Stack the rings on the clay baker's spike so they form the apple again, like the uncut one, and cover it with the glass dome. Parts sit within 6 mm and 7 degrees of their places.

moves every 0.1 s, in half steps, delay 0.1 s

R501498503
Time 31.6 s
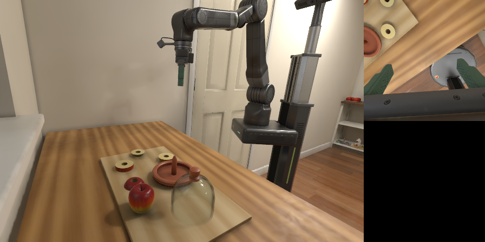C514 R496509439500600500502500600110e574423481

B501501504
B502504515
B504509530
B506514544
B508517556
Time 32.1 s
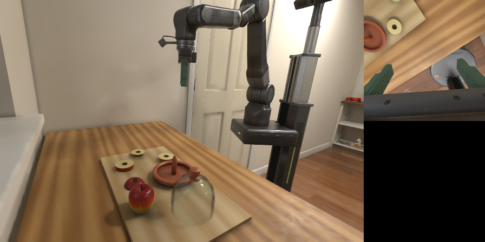C514 R499509429500600500496500600110e574423477

R503500499 B509520565
B510522571
B510522574
B510522574
B509521570
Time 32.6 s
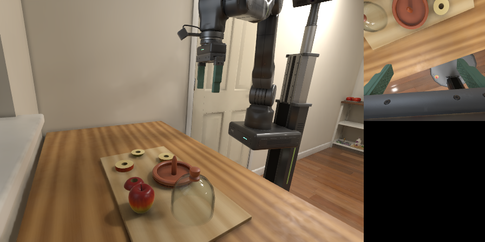C514 R520509388500600500471500596110e580423455

B508519563
B507516553
B506512541
B504508527
B502504512
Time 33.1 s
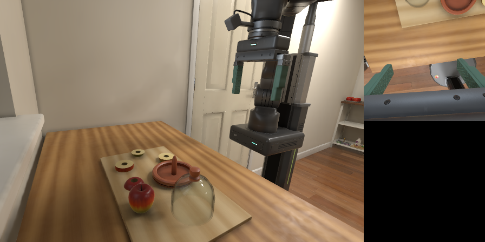C514 R543509361500600500453500588110e589423437

hold
hold
hold
hold
R483510514500498500464
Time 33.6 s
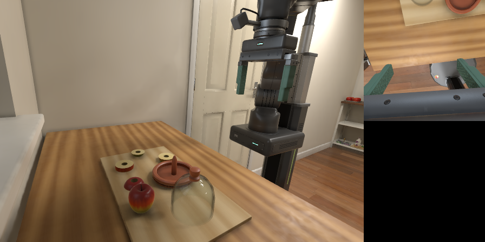C514 R544509360500600500452500588110e590423435

R460524526
R438538537500498500500
R426546545500496500500
R420550549498494501500
R418552550
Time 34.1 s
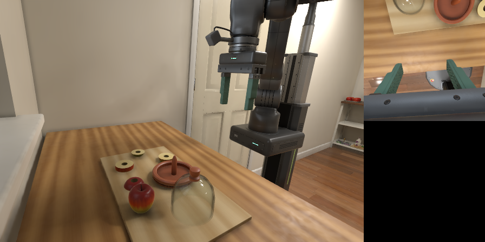C514 R530518368500600500449500586074e585424435

R418550550500496500500
R418550550500496500500
R420552549501494502500
R420552549501494502500
R419550547
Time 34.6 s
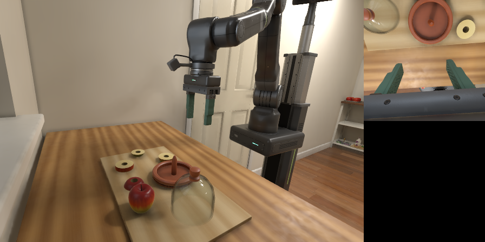C514 R508533380500600500445500584074e572429433

R417550548498496501500
R420550549498496501500
R420550549501496502500
R420550549501496502500
R420552549500494500500
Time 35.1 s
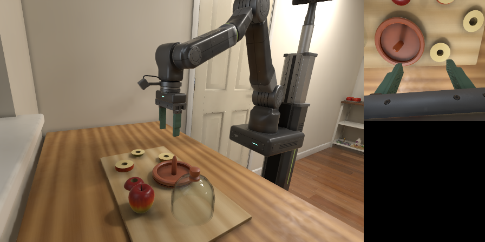C514 R486546393500600500442500582074e556438432

R420552549
R419552547499496503500
R419550547499496503500
R424546544500496500500
R440538536500496500500
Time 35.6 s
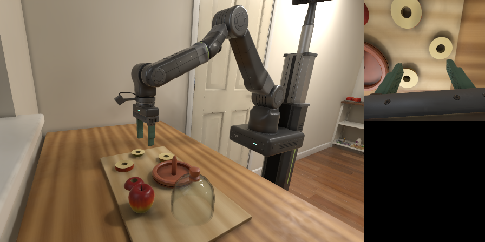C514 R464560405500600500439500579074e539451434

R460526526
R481512515
hold
hold
R502498499
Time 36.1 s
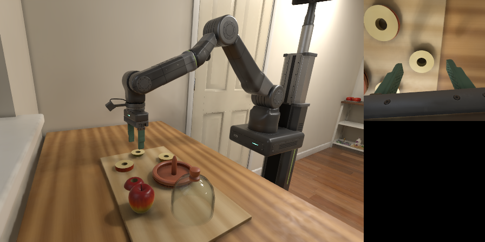C514 R457566410500600500438500578074e531458435

R502500499
R506512498
R513526499
R512536500
R507536500
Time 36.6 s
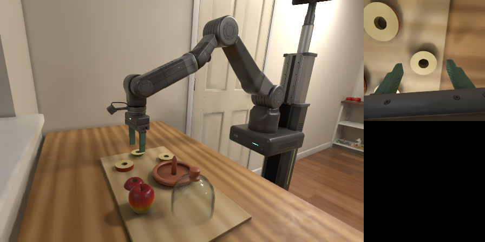C514 R458569409500600500438500578074e531459435

R503528501
R503518501
R503510501
hold
R500498500
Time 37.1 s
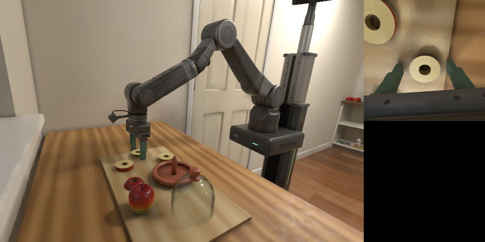C514 R458575409500600500438500578074e530462433

R500496500500498500477
R501498502
hold
hold
hold
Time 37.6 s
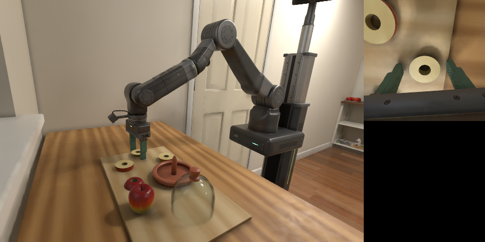C514 R458575409500600500437500578064e529462433

hold
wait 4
R503496501
hold
hold
hold
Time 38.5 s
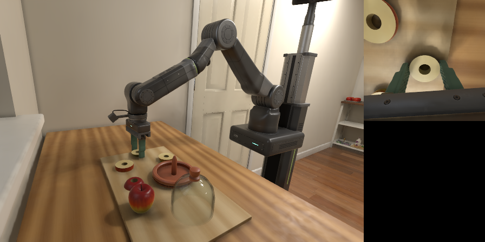C514 R458575409500600500437500578051e530462433

R501500502501500502497
R501498502501500502496
R503498501
hold
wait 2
R503476501
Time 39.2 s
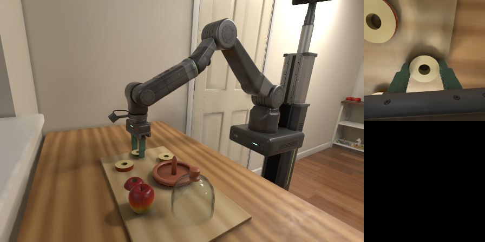C514 R459575409500600501437499578048e530462433

R504452500
R512428490498494501500
R525418479499490498500
R541424464500488500500
R555440448500486500500
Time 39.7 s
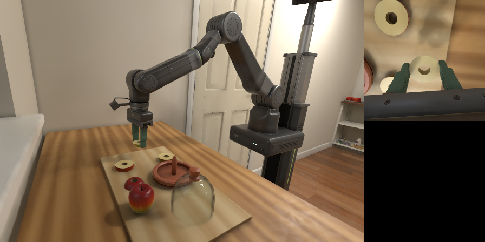C514 R461562407500600500434500575048e535454435

R566460439500486500500
R571476436500488500500
R574490434500488500500
R575496431499488498500
R573500432499486498500
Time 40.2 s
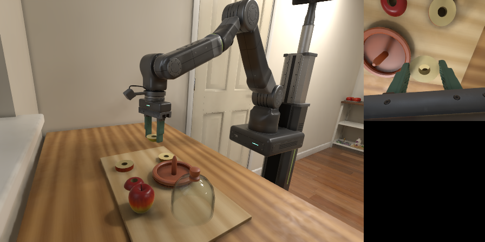C514 R478553391499600500426499567048e548446429

R567504438500488500500
R555508453500490500500
R538508466
R519506485499496498500
R507502496
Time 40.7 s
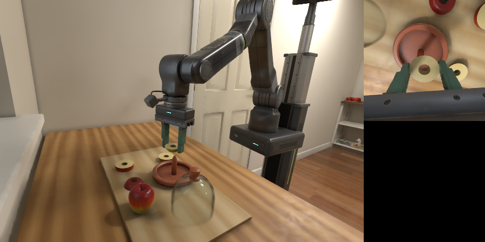C514 R493554376500600500420500560048e556445422

hold
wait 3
R500498504
hold
hold
hold
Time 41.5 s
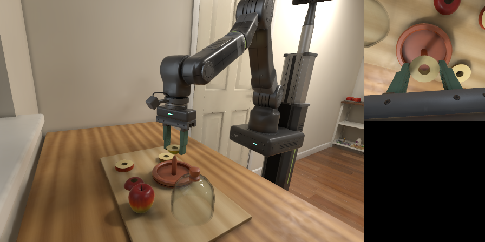C514 R494554376500600500419500559048e556445422

R501512502
R501526502
R501538502
R501540502
R502548503
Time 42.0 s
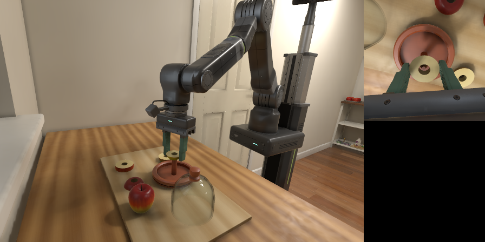C514 R494559376500600500419500559048e555447421

R501554502
R501548502
R501536502
R501520502
R501510502499500503516
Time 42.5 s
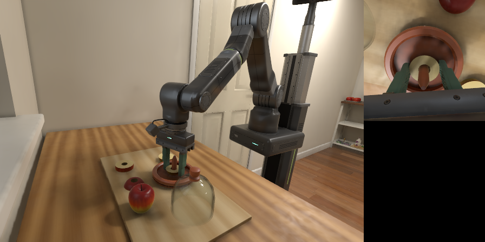C514 R494573376500600500419500559048e551453417

hold
R501500502500500500500
hold
hold
hold
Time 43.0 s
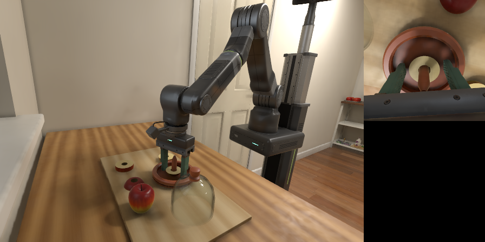C514 R494574376500600500419500559064e551454416

R499476510500500500518
R495456522500496500500
R485456555498488501500
R476472584500478500500
R469488600500474500500
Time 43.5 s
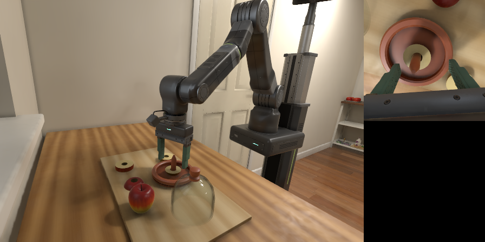C514 R492567383500600500416500554082e552449421

R469498596500474500500
R476506577500478500500
R485510555500484500500
R494508528
hold
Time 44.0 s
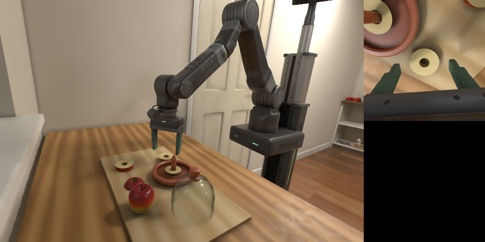C514 R485567403500600499407500536082e547445432

hold
hold
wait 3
R503500501500498500500
hold
R501498502
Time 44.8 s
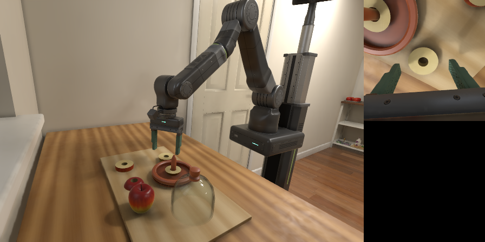C514 R486568403500600500407500536082e547445432

hold
R501500502
R504518500
R505534497
R503536498
R503526501
hold
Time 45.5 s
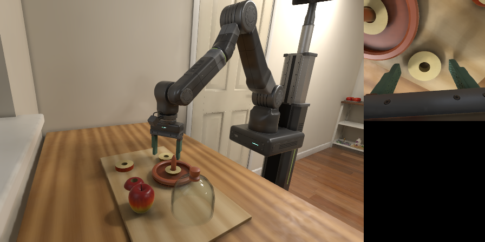C514 R486573403500600500407500536082e545448430

R501502502
hold
R501500502500500500478
hold
hold
hold
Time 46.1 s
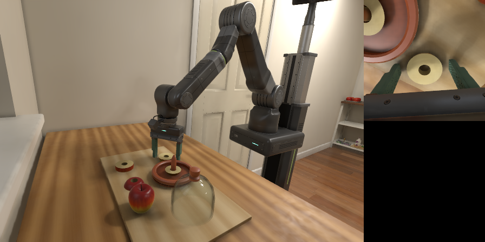C514 R486575403500600500407500536082e544449429

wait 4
R501498502500500500497
hold
hold
R501498502500500500497
hold
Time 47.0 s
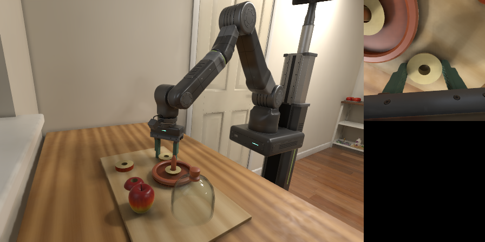C514 R486575403500600500407500536057e544449429

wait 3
R502474499
R502448496
R504422488
R511412476
R516418451
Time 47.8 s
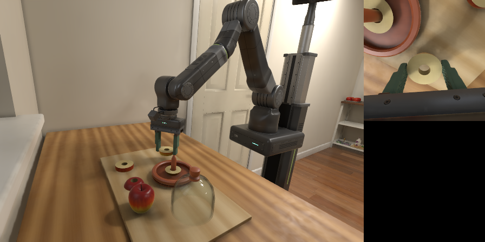C514 R486566402500600500407500536057e548444431

R523438428
R527468412
R530492410
R525508424
R517510449
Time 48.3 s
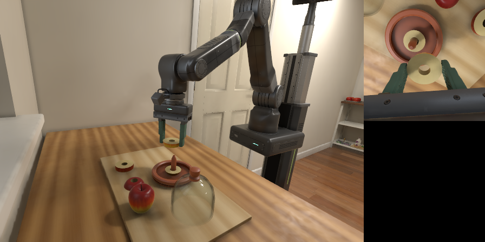C514 R492553383500600500407500536057e556442426

R508508476
hold
hold
hold
hold
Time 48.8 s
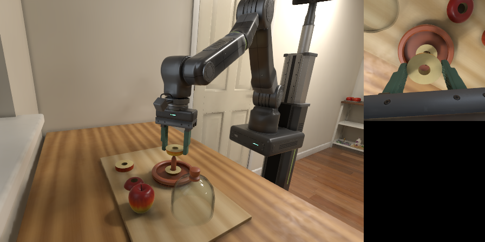C514 R494555375500600500407500536057e556445422

R499514506
R497532507
R497546507
R499548503
R501546502501500502500
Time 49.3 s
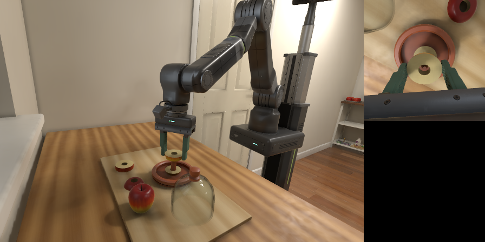C514 R494561376500600500407500536057e554447420

R501540502
R501526502
R501512502500500500515
hold
hold
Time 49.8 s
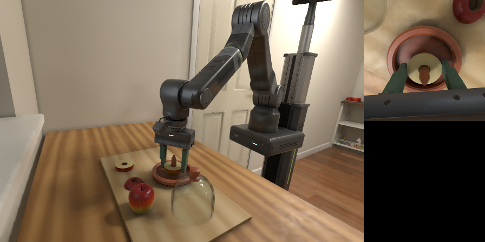C514 R494570376500600501407499536057e552452417

hold
hold
hold
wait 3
R498472504498500501510
R490446504
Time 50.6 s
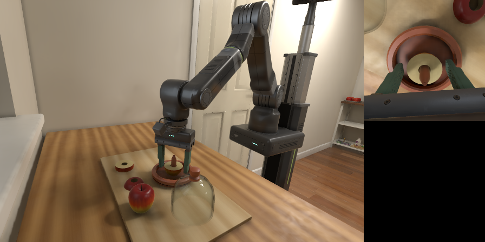C514 R494570376500600501407500536072e552452417

R466428510
R439430515
R414448522
R399472524
R393494526
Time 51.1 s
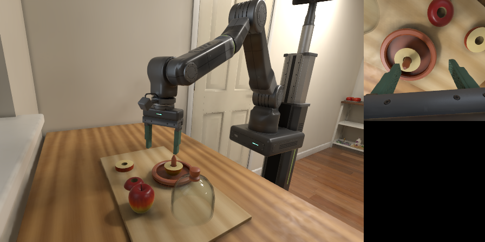C514 R482555379499600500407499536082e549449423

R395510525
R405536523
R422556519
R451560512
R480550506
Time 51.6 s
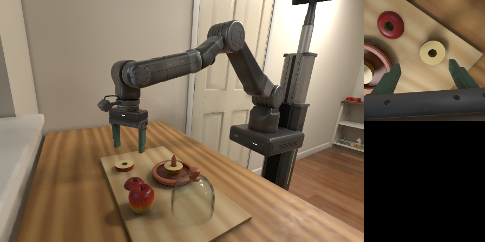C514 R456561384500600500407500536082e533467423

R497528502
hold
hold
hold
R501516502
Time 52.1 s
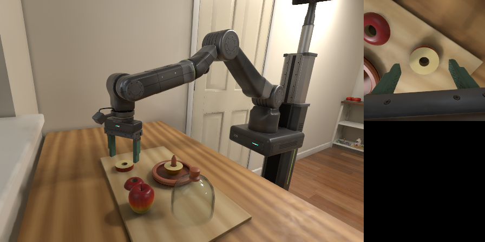C514 R453568385499600500407499536082e530472422

R503534501499500498500
R503538501
R501526502
R501512502
hold
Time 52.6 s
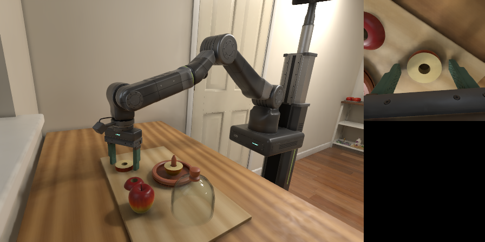C514 R453575385500600500407500536082e529476422

hold
R501498502500500500479
hold
hold
hold
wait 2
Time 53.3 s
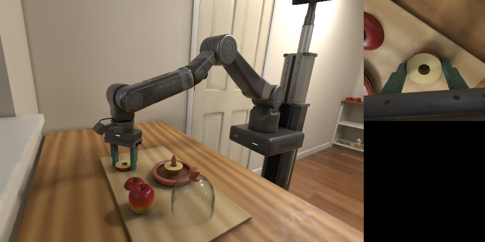C514 R453575385500600500407500536061e528476422

hold
hold
R501498502500500500497
R501498502500500500496
hold
hold
R503498501500500500497
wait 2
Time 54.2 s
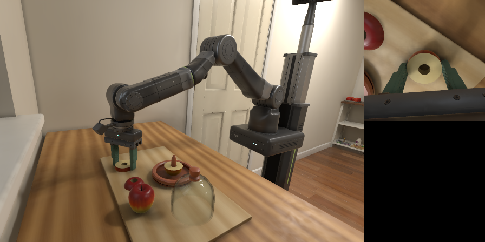C514 R453575385500600500407500536057e528476422

hold
R501474502
R506448501
R519422497
R536412493
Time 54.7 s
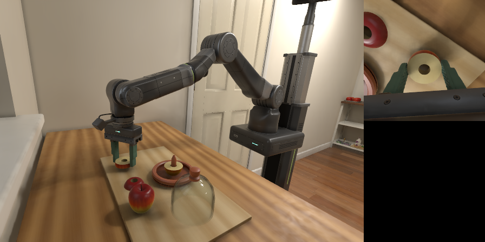C514 R453570385500600500407500536056e529473422

R561420487
R582440483
R597464481
R603484479
R606498480500500500500
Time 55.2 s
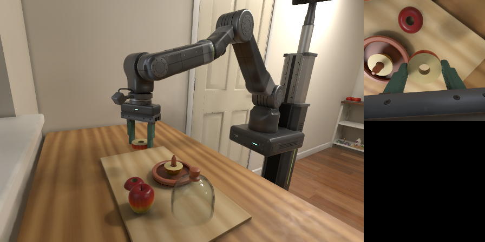C514 R470553381500600500407500536056e543455424

R600502481
R579506485
R556510491
R528508496
hold
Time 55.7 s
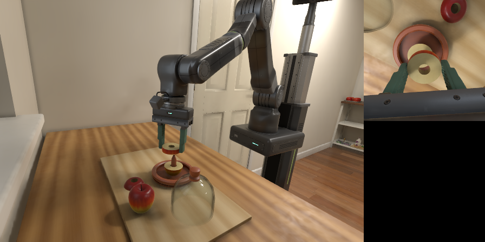C514 R493554377500600500407500536056e556445423

R501498502
hold
R501500502
R501512502
R501524502
R501534502
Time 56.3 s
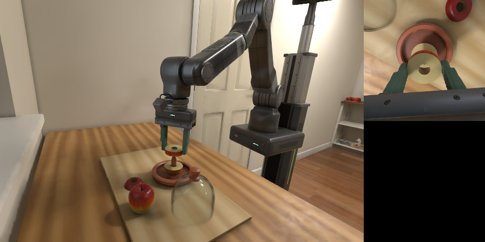C514 R494556376500600500407500536056e556445422

R501536502
R500534500
R501528502
R501516502
R501508502498500501516
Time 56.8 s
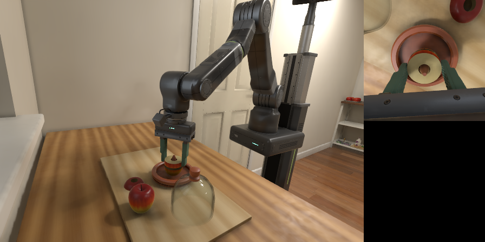C514 R494565376500600500407500536056e553449419

hold
hold
hold
hold
hold
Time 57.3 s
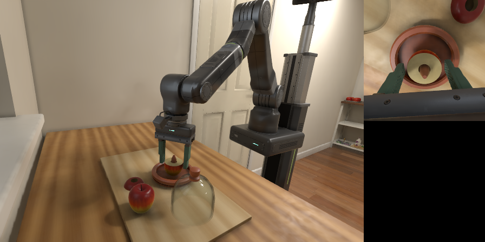C514 R494566376500600499407500536072e553450419

hold
hold
R498478501500500500510
R491460496
R463458483
R437472469
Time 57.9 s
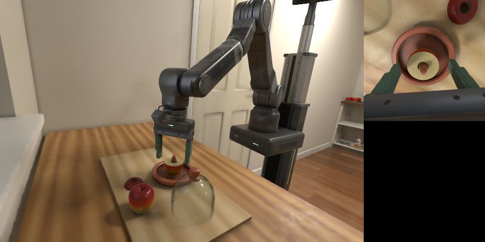C514 R492561375500600499407500536082e554449420

R420488461
R416496458
R420506461501502502500
R428516465
R453526478500500500500
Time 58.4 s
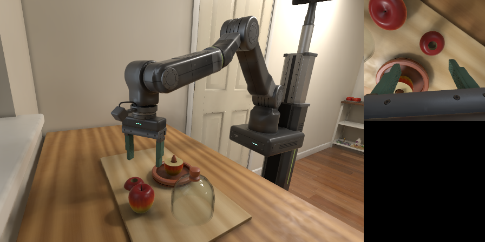C514 R471560365500600500407500536082e543464414

R477530491
R496518498
R501506502
R501498502
hold
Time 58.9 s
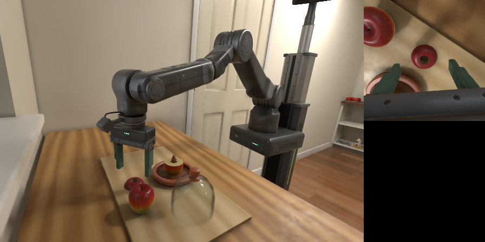C514 R467565362500600500407500536082e539474411

R501500502
R502514503
R502530503
R502540503
R501540502
R501532502
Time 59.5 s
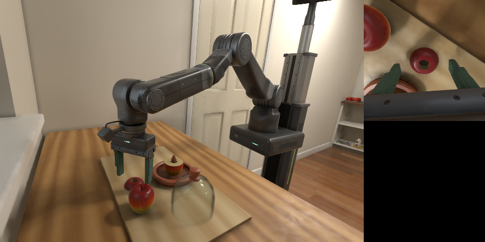C514 R467572362500600500407500536082e538476411

R501520502
hold
hold
R501498502
R501498502500500500476
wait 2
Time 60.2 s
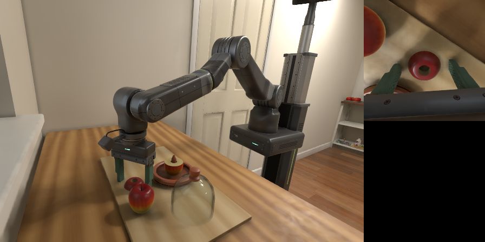C514 R467576362500600500407500536082e537479410

hold
hold
hold
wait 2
R501498502498500501497
R501498502498500501496
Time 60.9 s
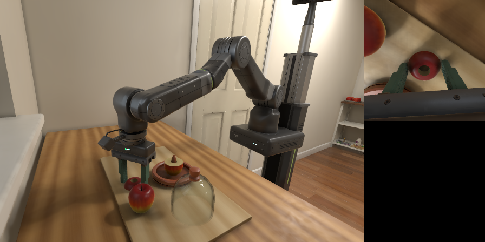C514 R467576362500600500407500536058e537479410

R501498502500500500500
hold
hold
hold
R502476503
R505448504
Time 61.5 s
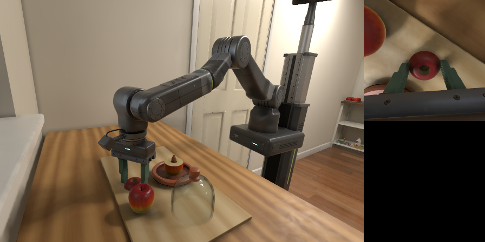C514 R467575362500600500407500536055e537479410

R514416507
R529406515
R552416529
R574440541
R590470547
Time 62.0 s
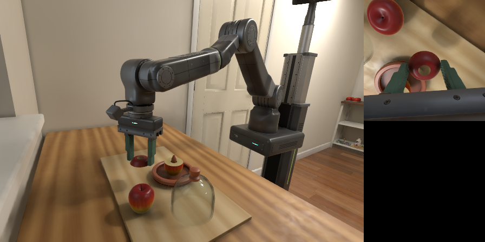C514 R473557365500600500407500536055e544463415

R592492548
R575506540
R552510529
R526508514
R509502506
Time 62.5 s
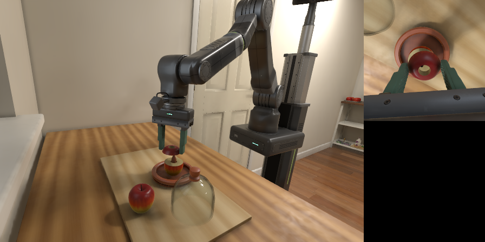C514 R493555376499600500407500536055e556445422

hold
hold
R501514502
R501528502
R501534502
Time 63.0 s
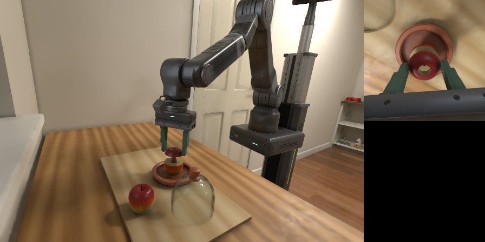C514 R494557376500600500407500536055e556445422

R501528502
R501518502
R501510502500500500516
hold
hold
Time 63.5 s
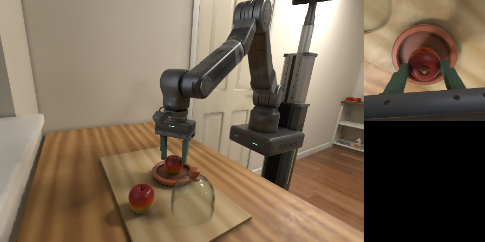C514 R494563376500600500407500536055e554448420

hold
hold
hold
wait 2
R502472499500500500485
R505446492
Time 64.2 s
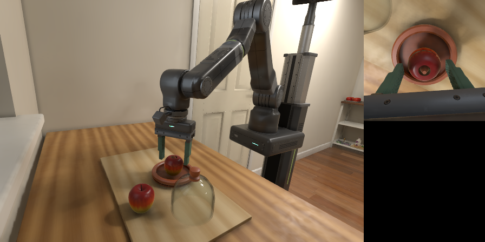C514 R494563376500600500407500536071e554449420

R514428467
R524430442
R531442418
R535462406
R536478401
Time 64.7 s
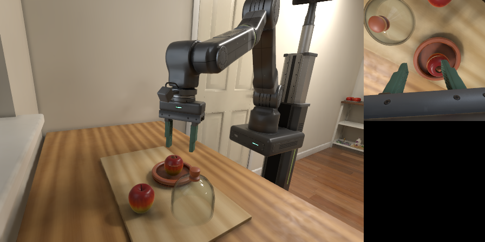C514 R499546362500600500407500536056e560445418

R536484404
R530492424
R522496448
R511498476
hold
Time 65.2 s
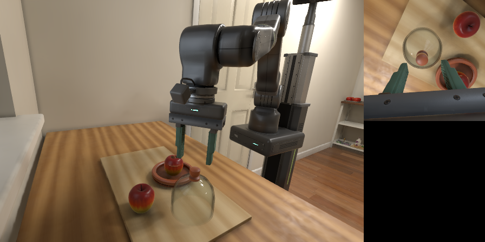C514 R506544341500600501407500536056e564454407

hold
hold
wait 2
R499496503
hold
hold
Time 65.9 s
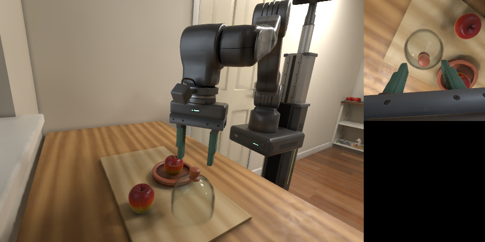C514 R506544341500600500407500536056e564454407

hold
R502514503
R504530502
R504540502
R502538503
R500530504
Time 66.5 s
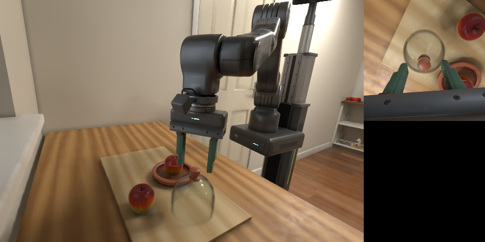C514 R507549341500600500407500536056e564456406

R501518502
R501506502498500501500
hold
hold
R499498503500500500462
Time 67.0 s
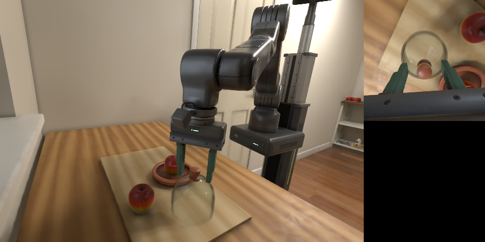C514 R507554341500600500407500536056e563457405

hold
hold
R502498503
hold
hold
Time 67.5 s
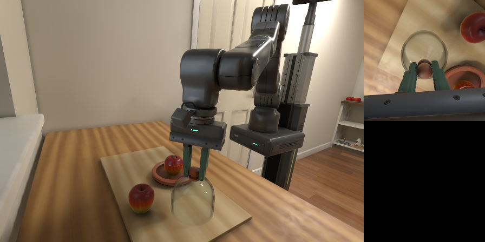C514 R507554341500600500407500536024e563457405

hold
R501498502499500498492
hold
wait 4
R500476504
R500452507
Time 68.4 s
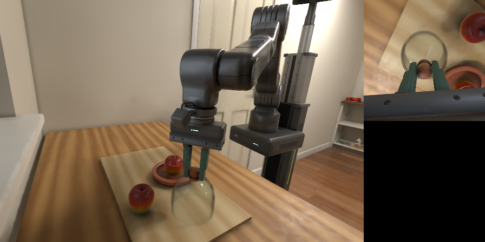C514 R507554341500600500407500536024e563457405

R495424515
R491412527
R484416549
R476434570
R470460586
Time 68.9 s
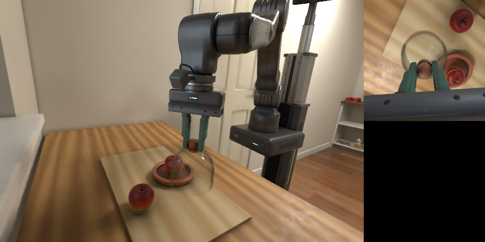C514 R505537347500600500407500536024e564448412

R468480594
R468496594
R470500590
R475506573
R483508551
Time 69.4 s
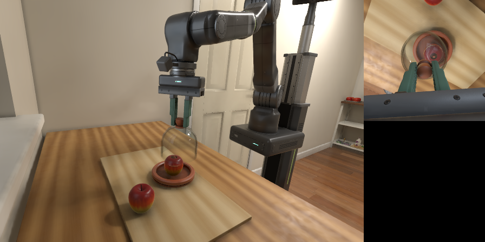C514 R496532370500600499407501536024e562439425

R493506526
hold
hold
hold
hold
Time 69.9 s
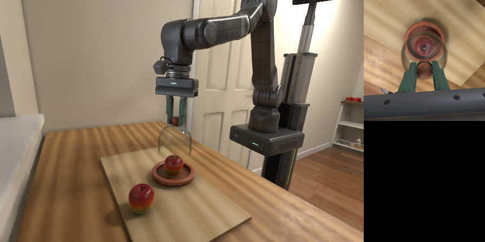C514 R494534377500600500407500536024e561437428

R500516500
R500536500
R500552500
R501554502
R501548502
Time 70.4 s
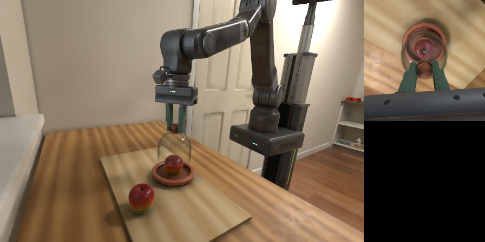C514 R494541376500600500407500536024e559440426

R501538502
R501528502
R499522503
R499514503
R501506502500500500532
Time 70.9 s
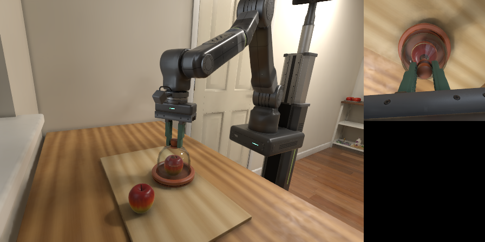C514 R494551376500600500407500536024e557443423

hold
hold
hold
hold
hold
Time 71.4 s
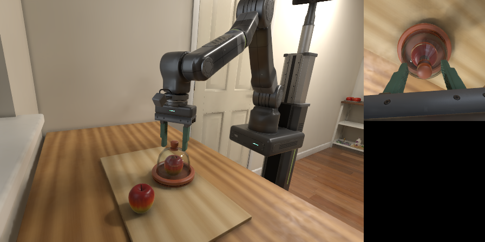C514 R494552376500600500407500536056e557444423

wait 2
R501480502500500500540
R502456503500500500540
R504430507498500501540
R510418515500500500540
R519418530500500500540
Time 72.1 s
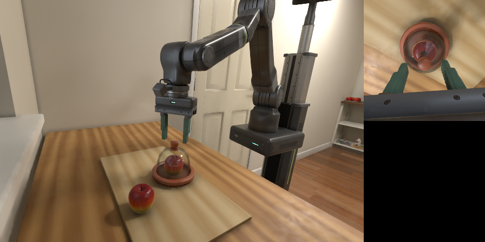C514 R494544376500600500407500536056e559440426

R532428546500500500533
R542446561
R545466566
R538484556
R528494539
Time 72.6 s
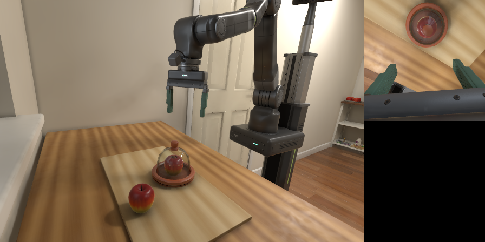C514 R502528389500600499407500536096e569428438

R516498521
hold
R501498502
hold
hold
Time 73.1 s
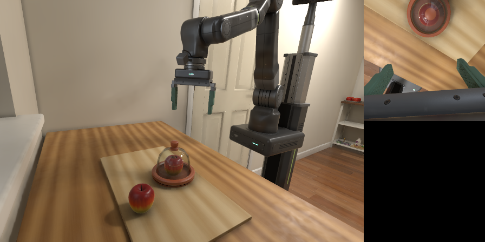C514 R506527394500600500407500536110e572425442

hold
hold
hold
hold
hold
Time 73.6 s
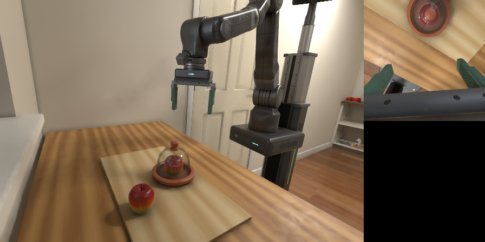C514 R506527394500600500407500536110e572425442

hold
hold
hold
hold
hold
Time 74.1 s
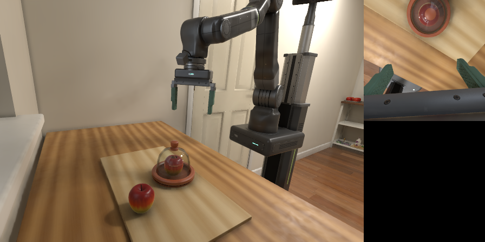C514 R506527394500600500407500536110e572425442

done
